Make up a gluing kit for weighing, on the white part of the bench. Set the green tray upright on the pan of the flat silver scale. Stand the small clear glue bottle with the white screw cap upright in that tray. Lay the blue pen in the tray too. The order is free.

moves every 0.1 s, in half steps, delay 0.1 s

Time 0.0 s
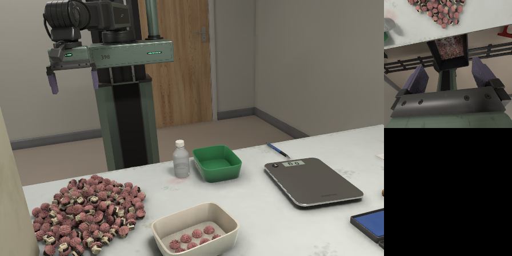C519 R419542459500600500404500473094e419493484

hold
B500503500
B500512500
B500524500
B500536501
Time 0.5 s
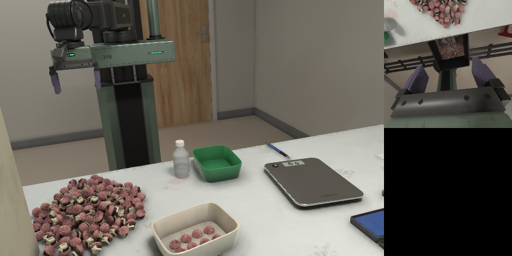C519 R422542460500600500404500473094e421493484

B500545501
B500553501
B500558501
B500562501
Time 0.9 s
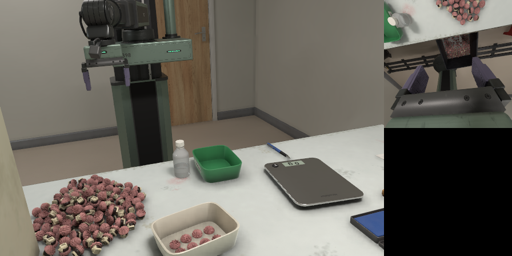C519 R443542465500600500404500473094e439493489

B500563501
B500562501
B500559501
B500554501
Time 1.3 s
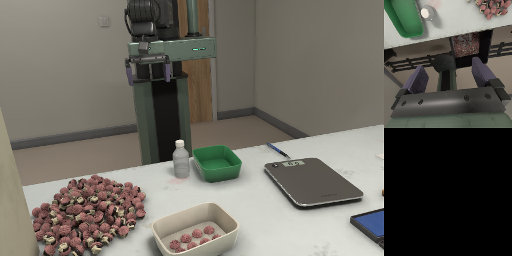C519 R473542474500600500404500473094e473493499

B500547501
B500538501
B500527501
B500516500
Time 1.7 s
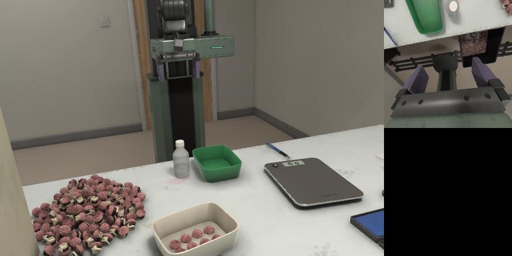C519 R491542479500600500404500472094e491493504

hold
hold
B500500500
R500504500
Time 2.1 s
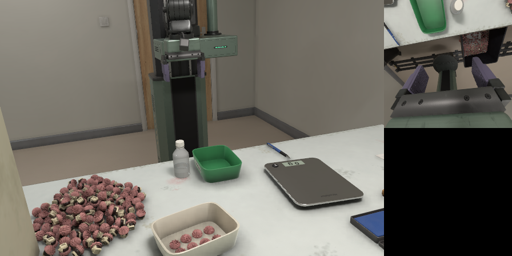C519 R492542479500600500404500473094e492493504

R502514501e500514500
R500528500e500528500
R500540500e500538500
R500548500e500542500
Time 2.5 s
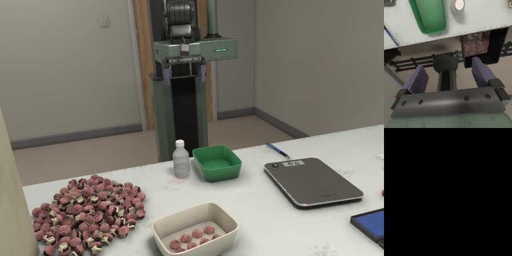C519 R492548479500600500404500473094e492499504

R500556500e500544500
R500556500e500542500
R500558500e500542500
R500556500e500542500
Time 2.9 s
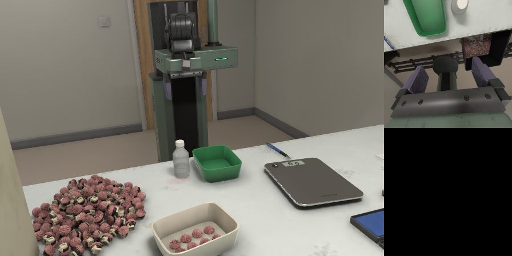C519 R492558479500600500404500473094e492509504

R500556500e500542500
R500554500e500542500
R500554500e500542500
R500556500e500542500
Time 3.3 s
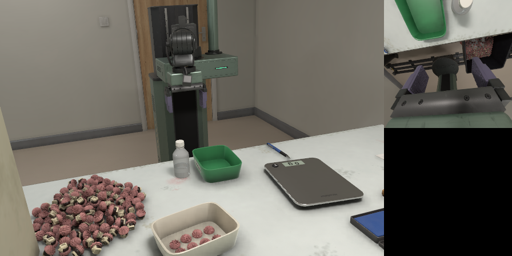C519 R492567479500600500404500473094e492517504

R500556500e500542500
R500554500e500542500
R500550500e500542500
R500542500e500542500
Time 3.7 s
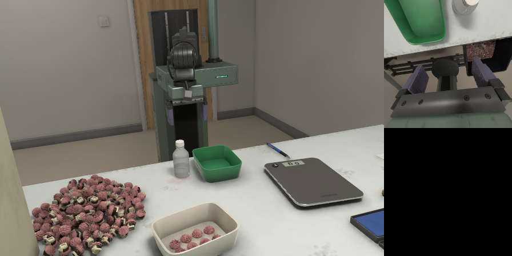C519 R492578479500600500404500473094e492529504

R500528500e500528500
hold
hold
hold
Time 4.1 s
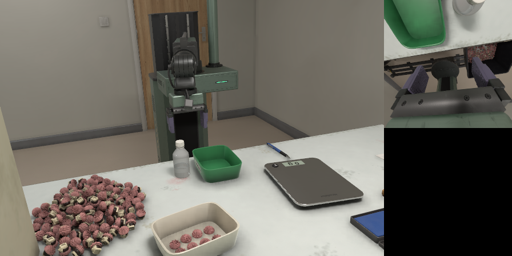C519 R492582479500600500404500473094e492533504

hold
R521500486499500502460
R548500469498502506460
R568500457498504508460
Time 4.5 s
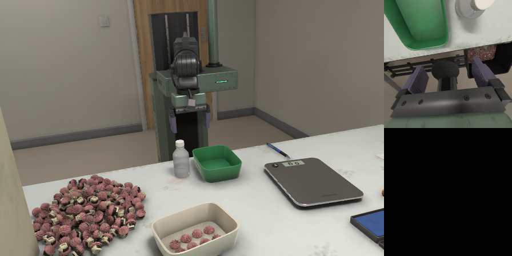C519 R496581477499600500404499473094e494533503

R579498450497504510460
R587498446497502510468
R584500447497502510500
R571500455498504508500
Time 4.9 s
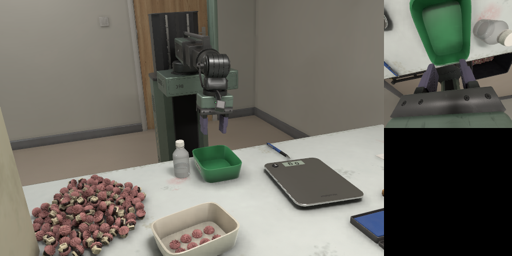C519 R516581464490599497404490476044e516533490

R555498467498502506500
R532498479499500504500
R516500490
hold
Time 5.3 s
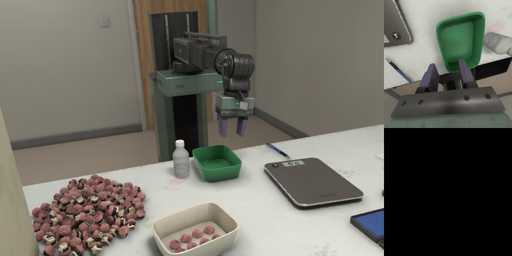C519 R524581459487599497404486477044e525533485

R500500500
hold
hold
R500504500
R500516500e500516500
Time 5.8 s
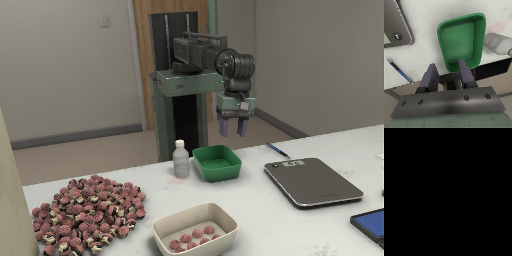C519 R524581459487599497404487477044e525533485

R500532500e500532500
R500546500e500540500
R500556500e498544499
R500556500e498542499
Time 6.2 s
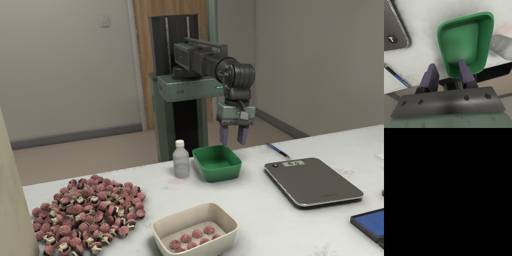C519 R524590459487599497404487477044e525541485

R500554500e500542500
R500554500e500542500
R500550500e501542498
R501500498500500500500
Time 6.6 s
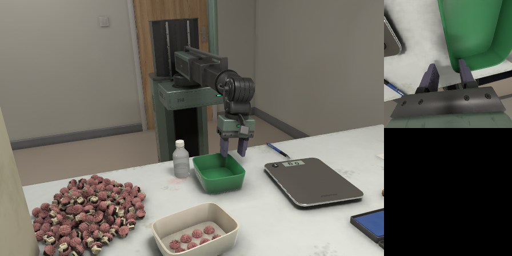C519 R524597459487599497404487477044e525548485

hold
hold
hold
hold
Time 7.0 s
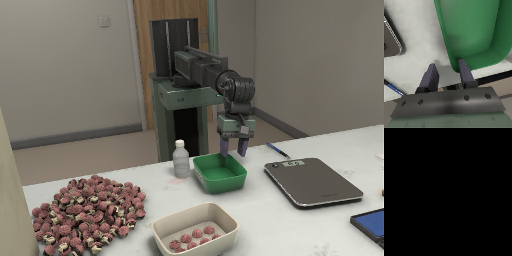C519 R524597459487599497404487477044e525548485

hold
R500494500e497494501
R500484500e497484501
R500478500e498478499
R500484500e498484499
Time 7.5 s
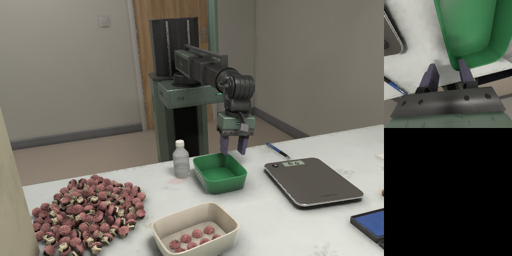C519 R524594459487599497404487477044e525545485

hold
hold
hold
R501500484
R501500465500498500500
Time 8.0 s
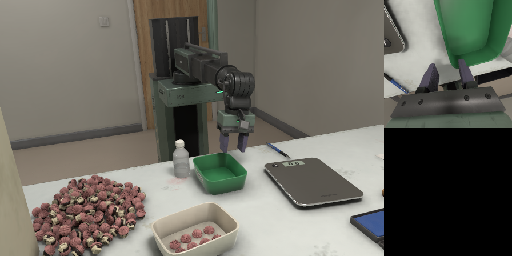C519 R524593459487599497404487477044e525545485

R500500454500496500500
R501498450
R503500453500498500500
R502500461500498500500
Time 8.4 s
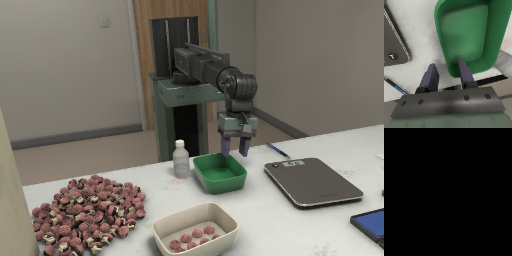C519 R525593448487599497404487475044e525545473

R502500475
R499500489
R499498497
hold
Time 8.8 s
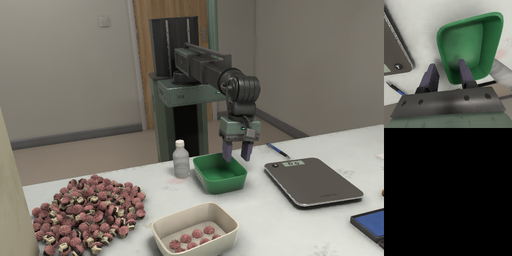C519 R525593444487599497404487474044e526545469

hold
hold
R500506500
R500520500e502520501
R500534500e502534501
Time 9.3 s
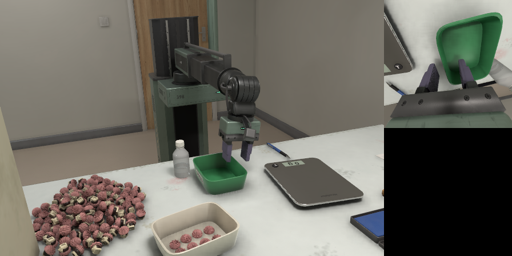C519 R525593444487599497404487474044e526545469

R500540500e502540501
R500538500e502538501
R500524500e502524501
hold
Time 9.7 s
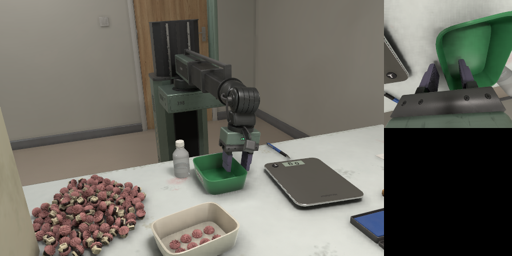C519 R525602443487599497404487474044e526554469

hold
R503500503500498500460
R507500504500496500460
R505500504500498500460
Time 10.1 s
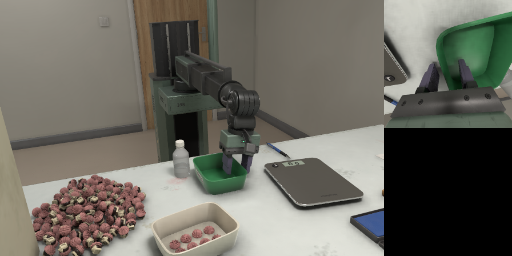C519 R525602444487599497405487473043e526554470

R499500502500500500464
hold
R500500500
hold
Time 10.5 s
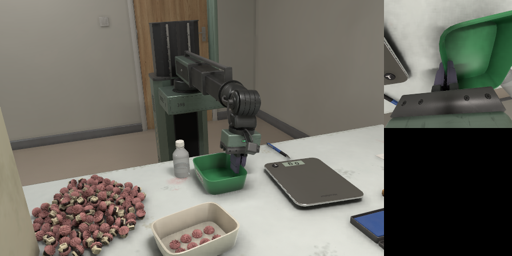C519 R525602444487599496405487473003e526554470

hold
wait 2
R500496500
R500484500e500484500
R500466500e502468501
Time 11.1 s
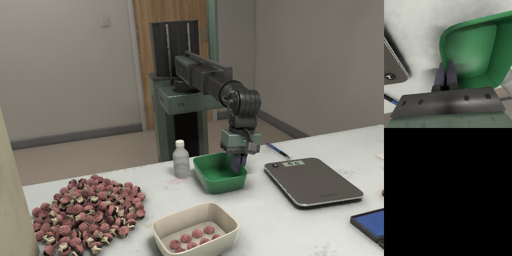C519 R526602444487599497405487473003e526552470

R500452500e502458501
R500444500e504456501
R500444500e504458501
R500444500e502458501
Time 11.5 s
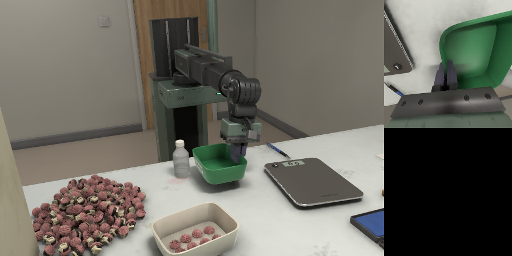C519 R526592444487599496405486473003e527542470

R500448500e500458500
R500460500e498462499
hold
hold
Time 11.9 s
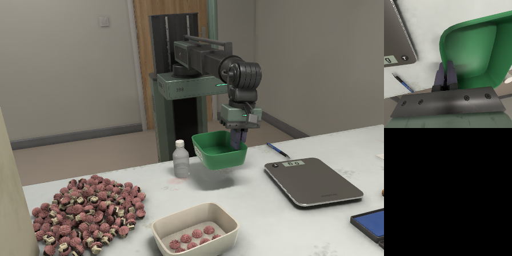C519 R526583444487599497405487473003e526535470

hold
hold
R503500499499496502500
R518500497499482502500
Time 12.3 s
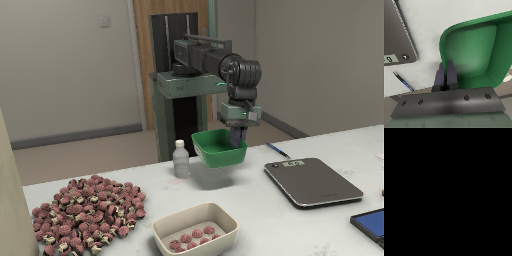C519 R526583444487599496405487472003e527535470

R537500495500464500500
R556500495500448500500
R569500493500436500500
R572500491500430500500
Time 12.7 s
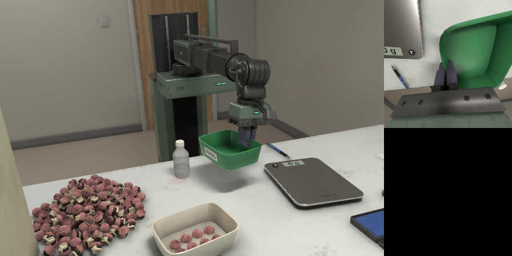C519 R535583443489599492419486443003e536535471

R574500492500430500500
R573500494500432500500
R573500494500432500500
R572500491498430499500
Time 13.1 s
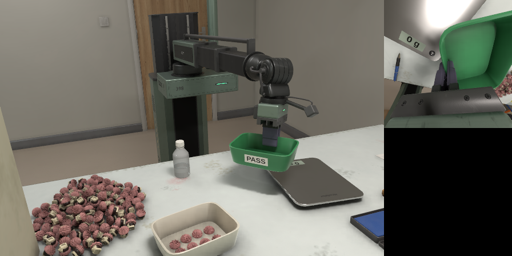C519 R552583441494599488460486409003e548535471

R569500493500432500500
R560500496500444500500
R547500496501456498500
R528500498501472498500
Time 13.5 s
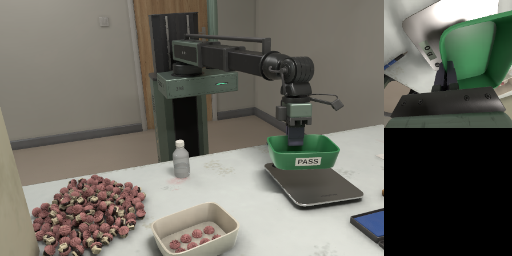C519 R565583440499599486502486401003e556535470

R513500498500488500500
hold
hold
R499500502498500499500
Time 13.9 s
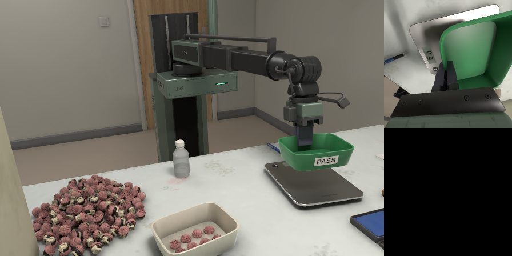C519 R569583440502599487515487402003e559535469

hold
R500500500
hold
hold
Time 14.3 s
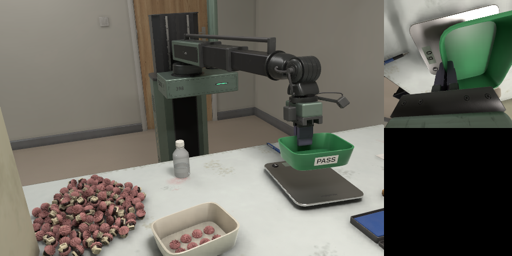C519 R569583440502599486515486402003e558535470

R500504500
R500518500e500518500
R500536500e501534498
R500548500e499542497
R500550500e499544497
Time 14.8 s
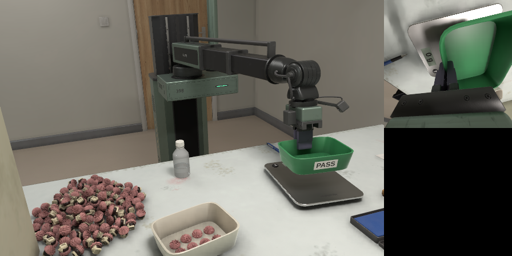C519 R569589440502599486515486402003e558542470

R500548500e501542498
R500538500e500540500
R500522500e500522500
hold
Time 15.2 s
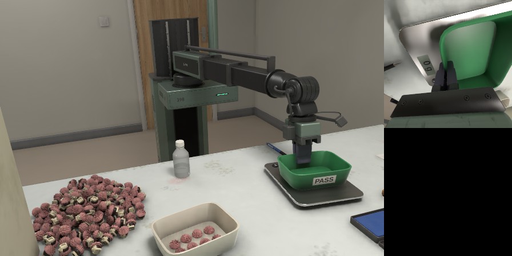C519 R569598440502599486515486402003e558550470

hold
hold
hold
R500500500500500500525
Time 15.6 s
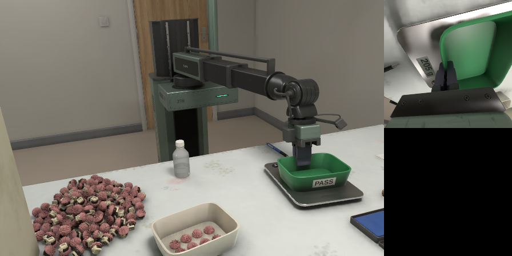C519 R569598440502599486515486402003e558549470

hold
hold
hold
hold
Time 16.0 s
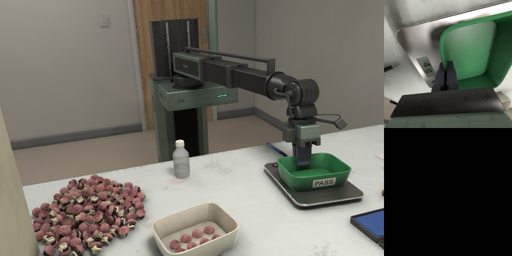C519 R569598440502599486515486402011e558549469

hold
hold
hold
hold
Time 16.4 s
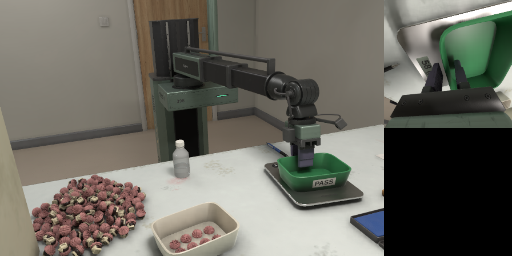C519 R569598440502599486515486402028e558549470

hold
R500498500
R500486500e500486500
R500470500e500470500
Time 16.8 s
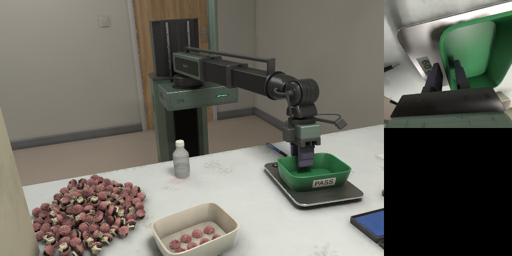C519 R569597440502599486515486402028e558548470

R500460500e500460500
R500460500e500460500
R500470500e500470500
hold
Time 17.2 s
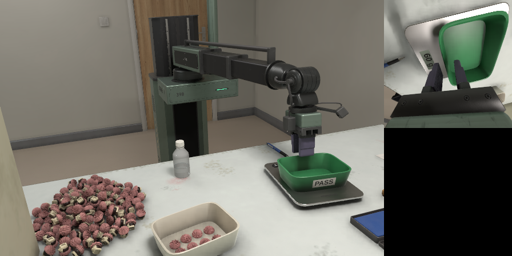C519 R569589440502599486515486402028e558542470

hold
R499502504500502500510
R496502520502518501500
R495500536504536501500
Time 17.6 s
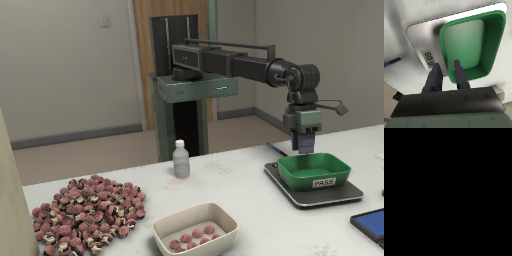C519 R569588442501599487509487401028e558540471

R493500554506550500500
R491502567507562498500
R492502571507566498500
R493500573507568498500
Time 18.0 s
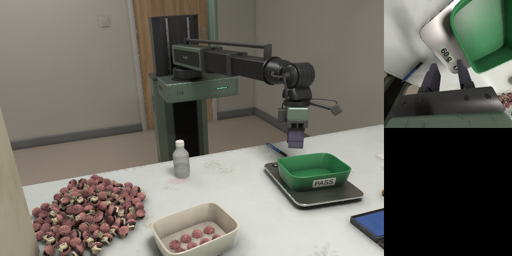C519 R567589456497600492465491407038e558540482

R493500573505568497500
R494500572506568495500
R495502570506566495500
R493500569506564495500
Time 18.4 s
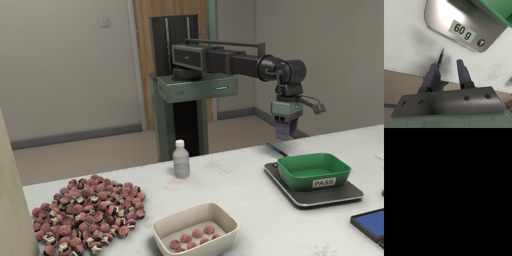C519 R566589470497600497427496432038e557540492

R494500559504556495500
R496500545502544494500
R498502527501526496500
R498500512503512499500
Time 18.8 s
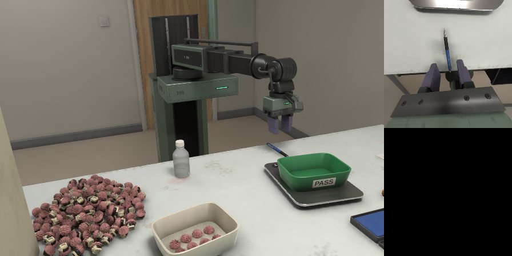C519 R565589482500600499406500465038e554540504

hold
R500500500
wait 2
R500506500
R500518500e502518501
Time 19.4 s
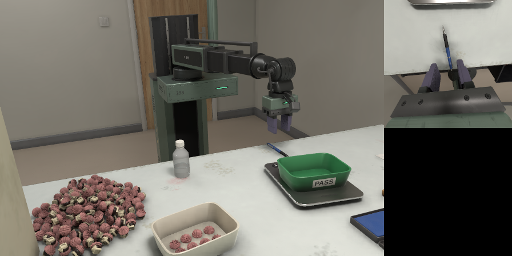C519 R565589483500600501405500468038e553540505

R500532500e502532501
R500546500e502540501
R500554500e500544500
R500556500e500544500
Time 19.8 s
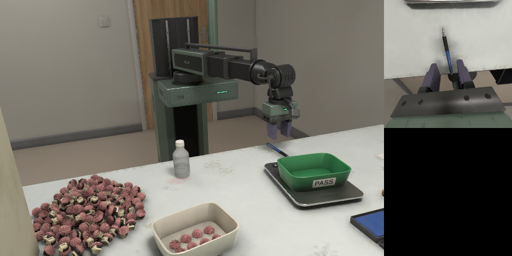C519 R565596483500600501405500468038e553549505

R500556500e500542500
R500548500e502542501
R500536500e502536501
hold
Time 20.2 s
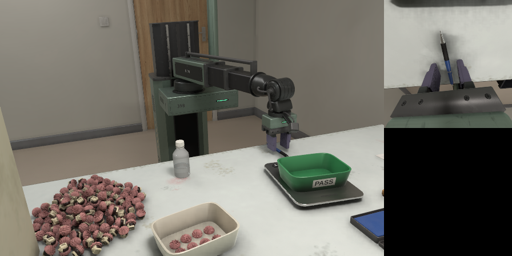C519 R565605483500600501405500468038e553556505

hold
hold
R500502500
hold
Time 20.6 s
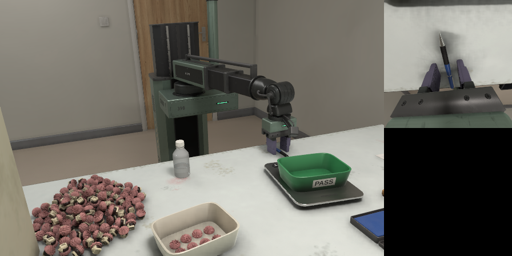C519 R565607483500600500405500468038e553558505

hold
hold
R500500500500500500462
hold
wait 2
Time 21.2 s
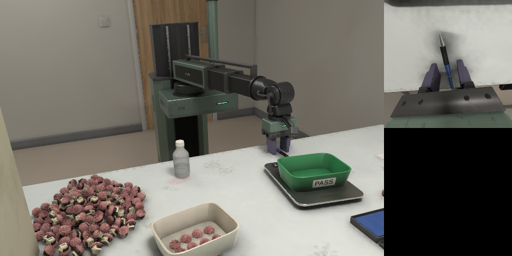C519 R565607483500600500405500468038e553558505

hold
hold
hold
hold
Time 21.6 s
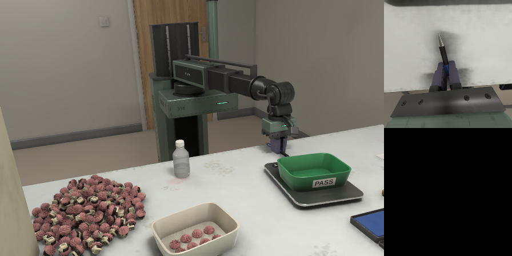C519 R565607483500600500405500467009e553558505

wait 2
R500498500
R500486500e499484497
R500466500e499468497
R500452500e499458497
R500446500e501456498
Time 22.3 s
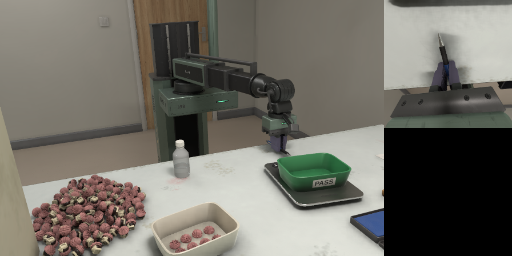C519 R565602483500600500405500468009e553552505

R500444500e501456498
R500444500e501458498
R500450500e499458497
R500466500e499466497
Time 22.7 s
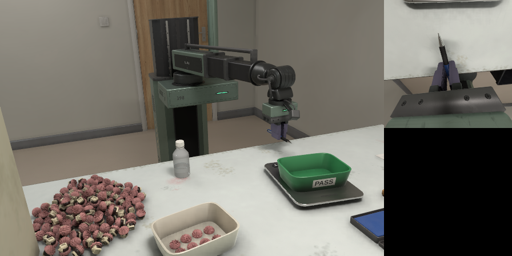C519 R565593483500600500405500468009e553545505

hold
hold
hold
hold
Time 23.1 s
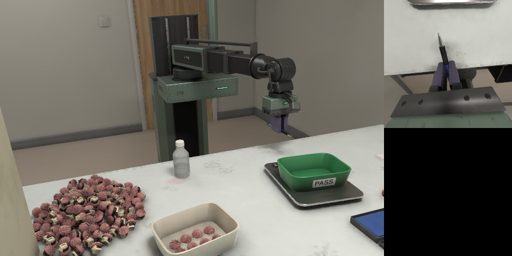C519 R565589483500600500405500468009e553540505

hold
R503500470500488500500
R508500435500474500500
R511500407500464500500
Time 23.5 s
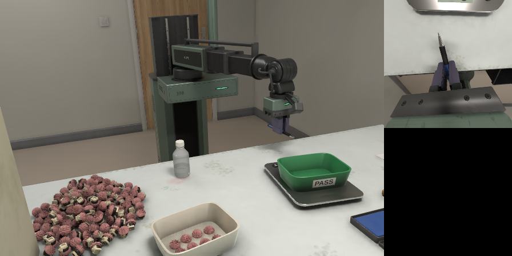C519 R565589476500600500409500458009e554540498

R514500391500456500500
R514500385500454500500
R512500384500454500500
R514500385498452499500
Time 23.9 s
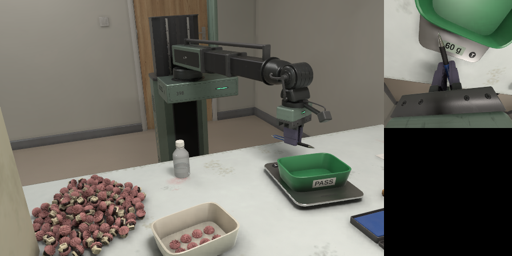C519 R568589454500600501426501433009e557540479

R513500387498454499500
R511500405498462499500
R509500427498470499500
R506500456500482500500
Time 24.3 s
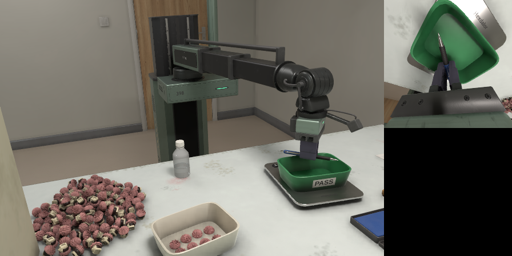C519 R571589431500600501451501413009e561540456

R502500480500492500500
R500500494
hold
hold
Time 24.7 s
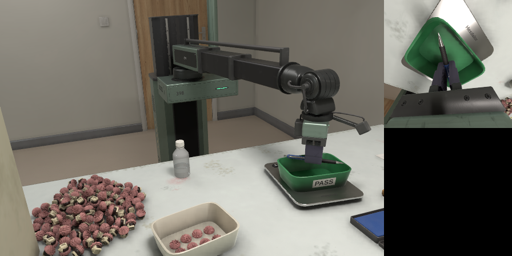C519 R571589426500600501457501410009e562540449

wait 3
R500510500e502510501
R500526500e500526500
R500542500e500538500
R500548500e500542500
R500546500e500544500
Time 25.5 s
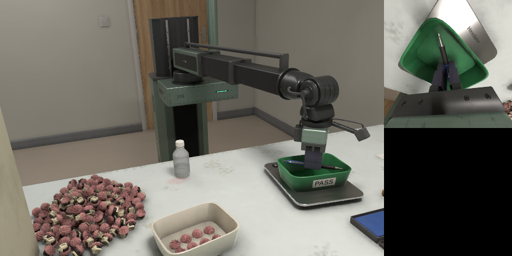C519 R571596426500600501457501410009e562548449

R500534500e502534501
R500516500e502516501
hold
hold
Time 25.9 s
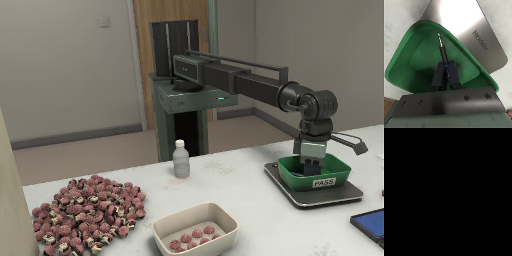C519 R571602426500600501457501410009e562553449

hold
hold
R500500500500500500513
hold
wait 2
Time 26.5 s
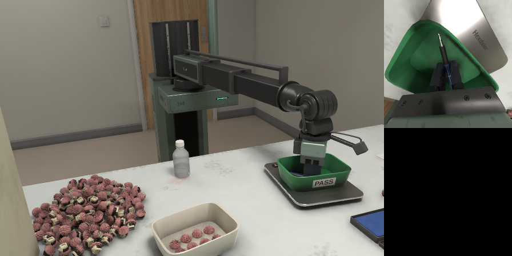C519 R571601426500600501457501410022e562553449

hold
hold
hold
hold
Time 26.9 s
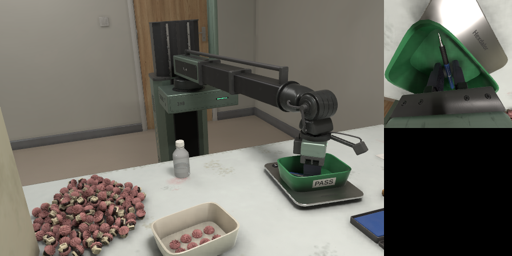C519 R571601426500600501457501410022e562553449

R500498500
R500486500e500486500
R500470500e500470500
R500456500e500460500
R500446500e500456500
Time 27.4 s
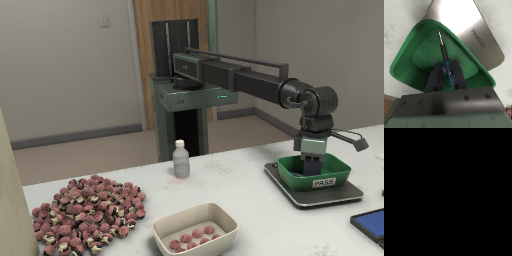C519 R571598426500600501457501410022e562549449

R500442500e500456500
R500444500e500458500
R500444500e500458500
R500444500e500458500
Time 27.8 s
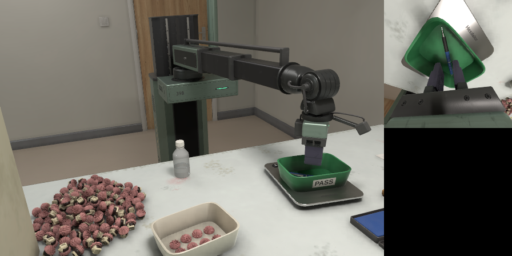C519 R571588426500600501457501410022e562539449

R500452500e500458500
R500466500e500466500
hold
hold
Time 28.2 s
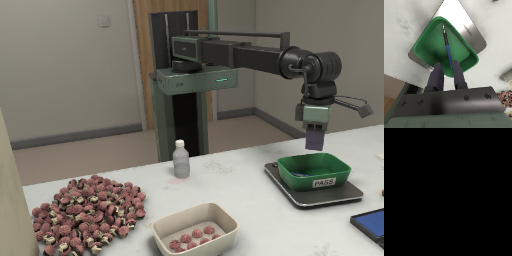C519 R571578427500600501457501410022e562530449

hold
hold
R470500509500506500540
R435500519500516500540
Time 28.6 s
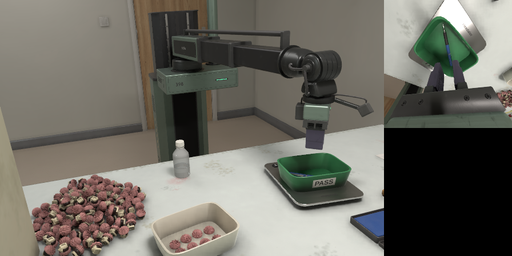C519 R571579427500600501456501410022e559530450

R405498528500522500540
R388500534500526500540
R382500536500530500540
R382500536499530502540
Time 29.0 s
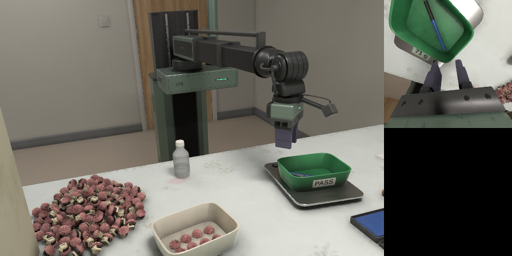C519 R548579433501600500440501420047e538530458

R382502534499528502532
R382500534500528500500
R380500535500530500500
R380500535500528500500
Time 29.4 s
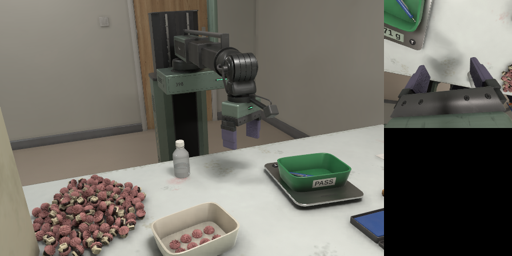C519 R525579440500600500426500433087e520530465

R382500536501528503500
R386500535501528503500
R403500528500524500500
R424500520500518500500
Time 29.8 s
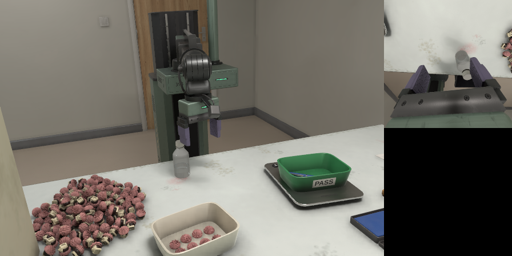C519 R496579449500600500412500453087e493530475

R454500513499510502500
R479500506499506502500
R493500502
R500500500502500501500
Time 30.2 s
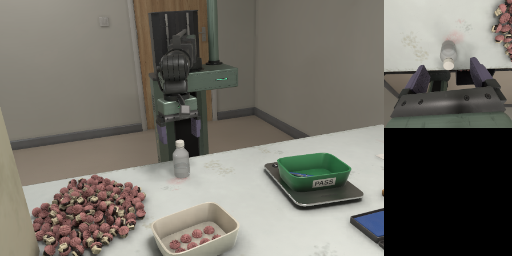C519 R487579451500600499408500460087e488530477

hold
hold
R500502500
R500510500e499510502
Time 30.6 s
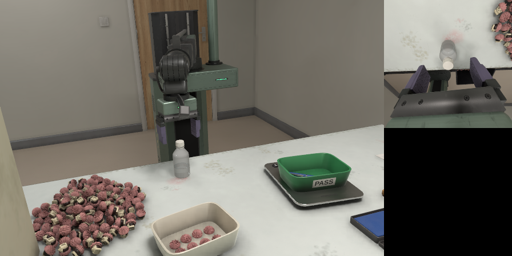C519 R487579451500600500408500460087e488530476

R500526500e499526502
R500542500e499538502
R500552500e500544500
R500554500e500544500
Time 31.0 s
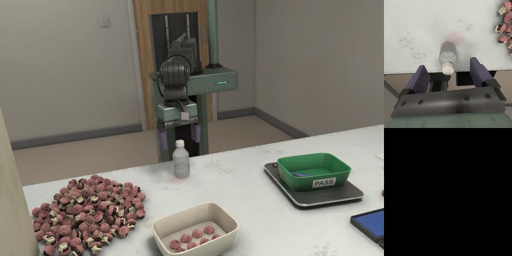C519 R487585451500600500408500460087e488538476

R500550500e500542500
R500542500e500542500
R500524500e500524500
hold
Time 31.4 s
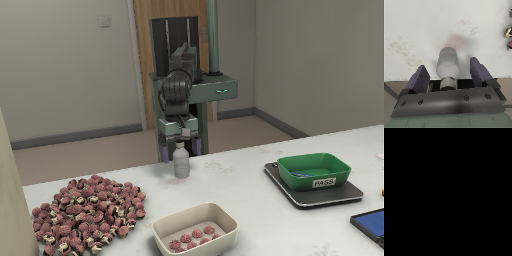C519 R487595451500600500408500460087e488546476

R500498500
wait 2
R500500500500500500460
R500500500500500500460
R500500500500500500460
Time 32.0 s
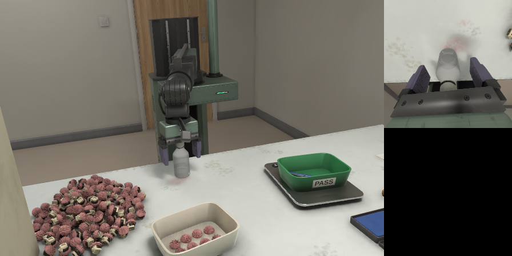C519 R487594451500600500408500460087e488546476

hold
R500500500500500500462
hold
hold
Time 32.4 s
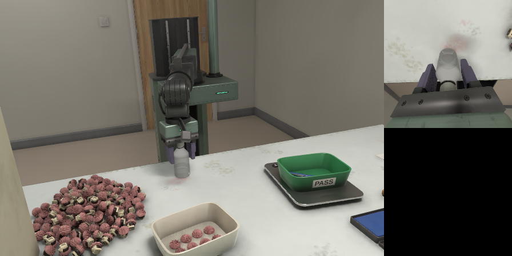C519 R487594451500600500408500460046e488546476

hold
hold
hold
R500498500
R500488500e500488500
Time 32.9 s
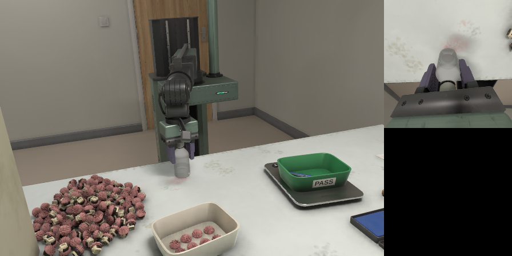C519 R487594451500600500408500460045e488546476

R500472500e500472500
R500456500e500462500
R500446500e500456500
R500442500e500456500
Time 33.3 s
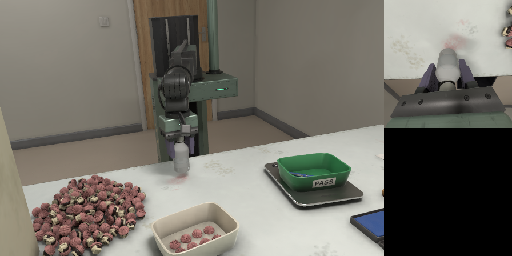C519 R487589451500600500408500460045e488540476

R500444500e500458500
R500448500e499458502
R500462500e499462502
R500480500
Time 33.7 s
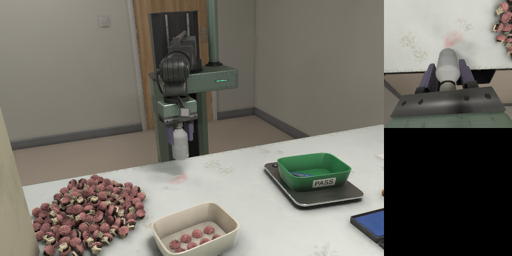C519 R487579451500600500408500460045e488530476

hold
hold
hold
hold
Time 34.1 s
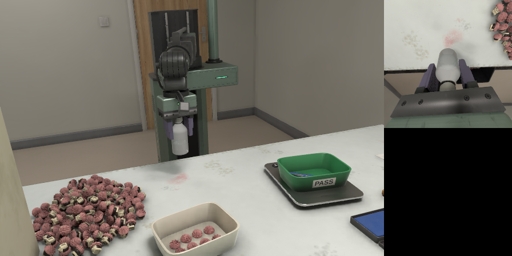C519 R487576451500600500408500460045e488528476

R527500488
R558500476
R584500466
R599500460
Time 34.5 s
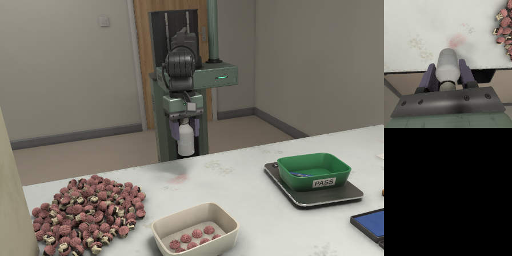C519 R493576449500600500408500460045e493528474

R606500456498502499500
R608500457
R608500457
R606500456501500498500
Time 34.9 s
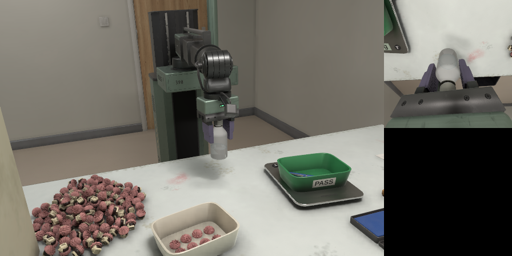C519 R519576438499600500408499461045e519528462

R606500458501502498500
R608500459
R606500458
R604500458
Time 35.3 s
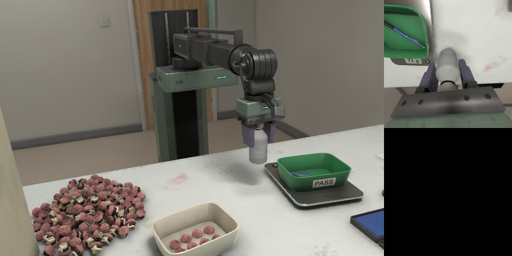C519 R543576429500600500408500462045e540528452

R587500463
R567500473
R540500486
R517500493
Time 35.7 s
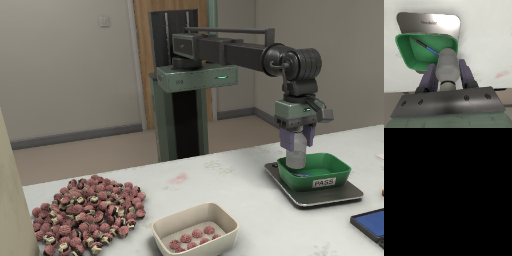C519 R560576422500600500408500462045e552528446

R505500497
R502500501500502500500
R500500500
hold
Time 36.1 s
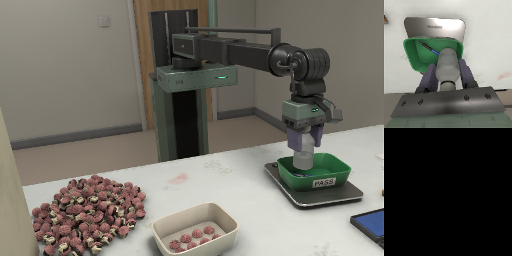C519 R563576421500600500407500463045e554528445

hold
hold
R500504500
R500518500e500518500
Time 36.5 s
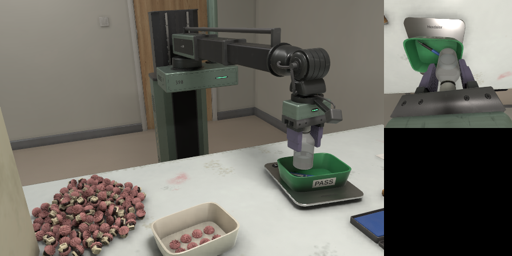C519 R563576421500600500407500463045e554528445

R500536500e500534500
R500546500e500542500
R500548500e500544500
R500540500e500542500
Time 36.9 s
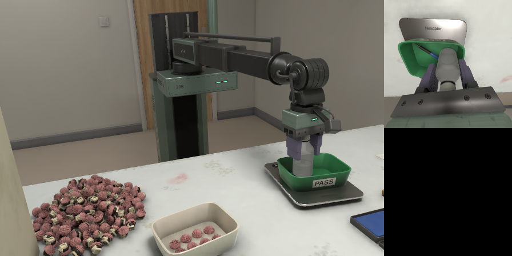C519 R563583421500600500407500463045e554534445

R500526500e500526500
hold
hold
hold
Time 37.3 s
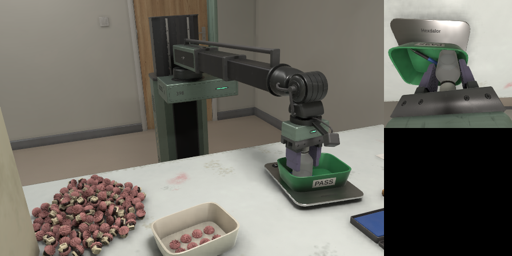C519 R563589421500600500407500463045e554540445

hold
hold
R500500500500500500539
hold
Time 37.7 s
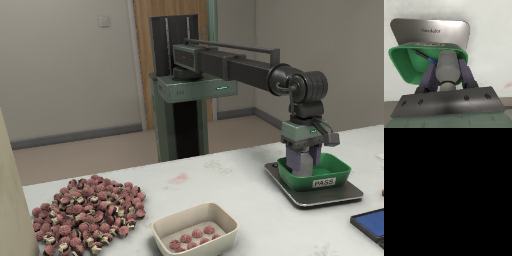C519 R563589421500600500407500463045e554540445

hold
hold
hold
hold
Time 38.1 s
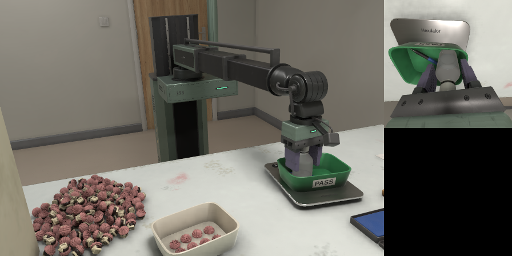C519 R563589421500600500407500463066e554540445

hold
hold
hold
hold
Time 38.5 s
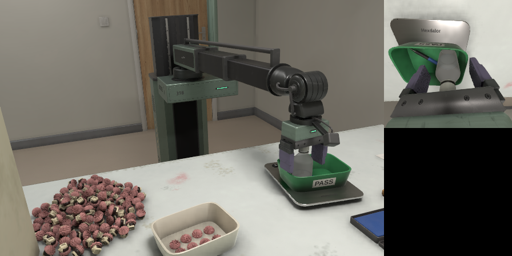C519 R563589421500600500407500463084e554540445

R500498500
R500488500e500488500
R500472500e500472500
R500458500e500462500
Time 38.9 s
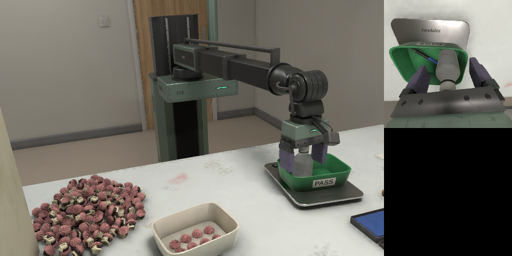C519 R563587421500600500407500463084e554537445

R500448500e500456500
R500442500e499456502
R500444500e499458502
R500444500e499458502
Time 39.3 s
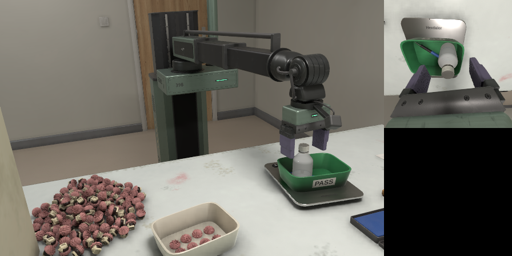C519 R563577421500600500407500463084e554527444

R500444500e499458502
R500444500e499458502
R500446500e499458502
R500452500e499458502
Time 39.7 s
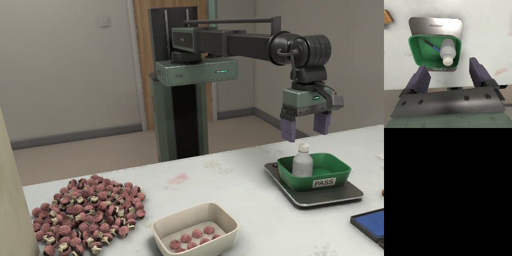C519 R563568421500600500407500463084e554520444

R500466500e499466502
hold
hold
R500502500
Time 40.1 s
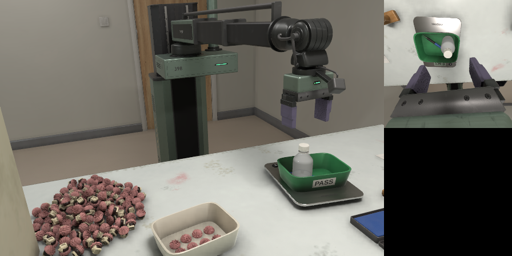C519 R563561421500600500407500463084e554513444

hold
hold
hold
hold
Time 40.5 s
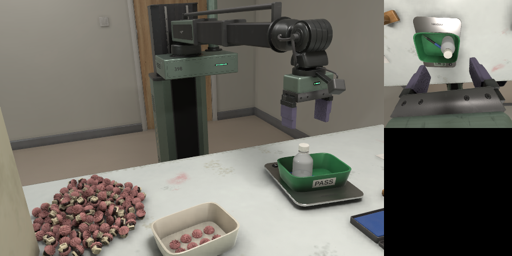C519 R563562421500600500407500463084e554513445

hold
hold
hold
hold
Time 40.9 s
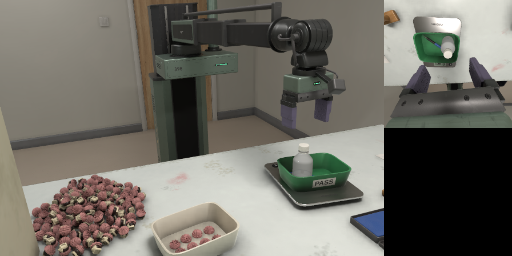C519 R563562421500600500407500463084e554513445

done
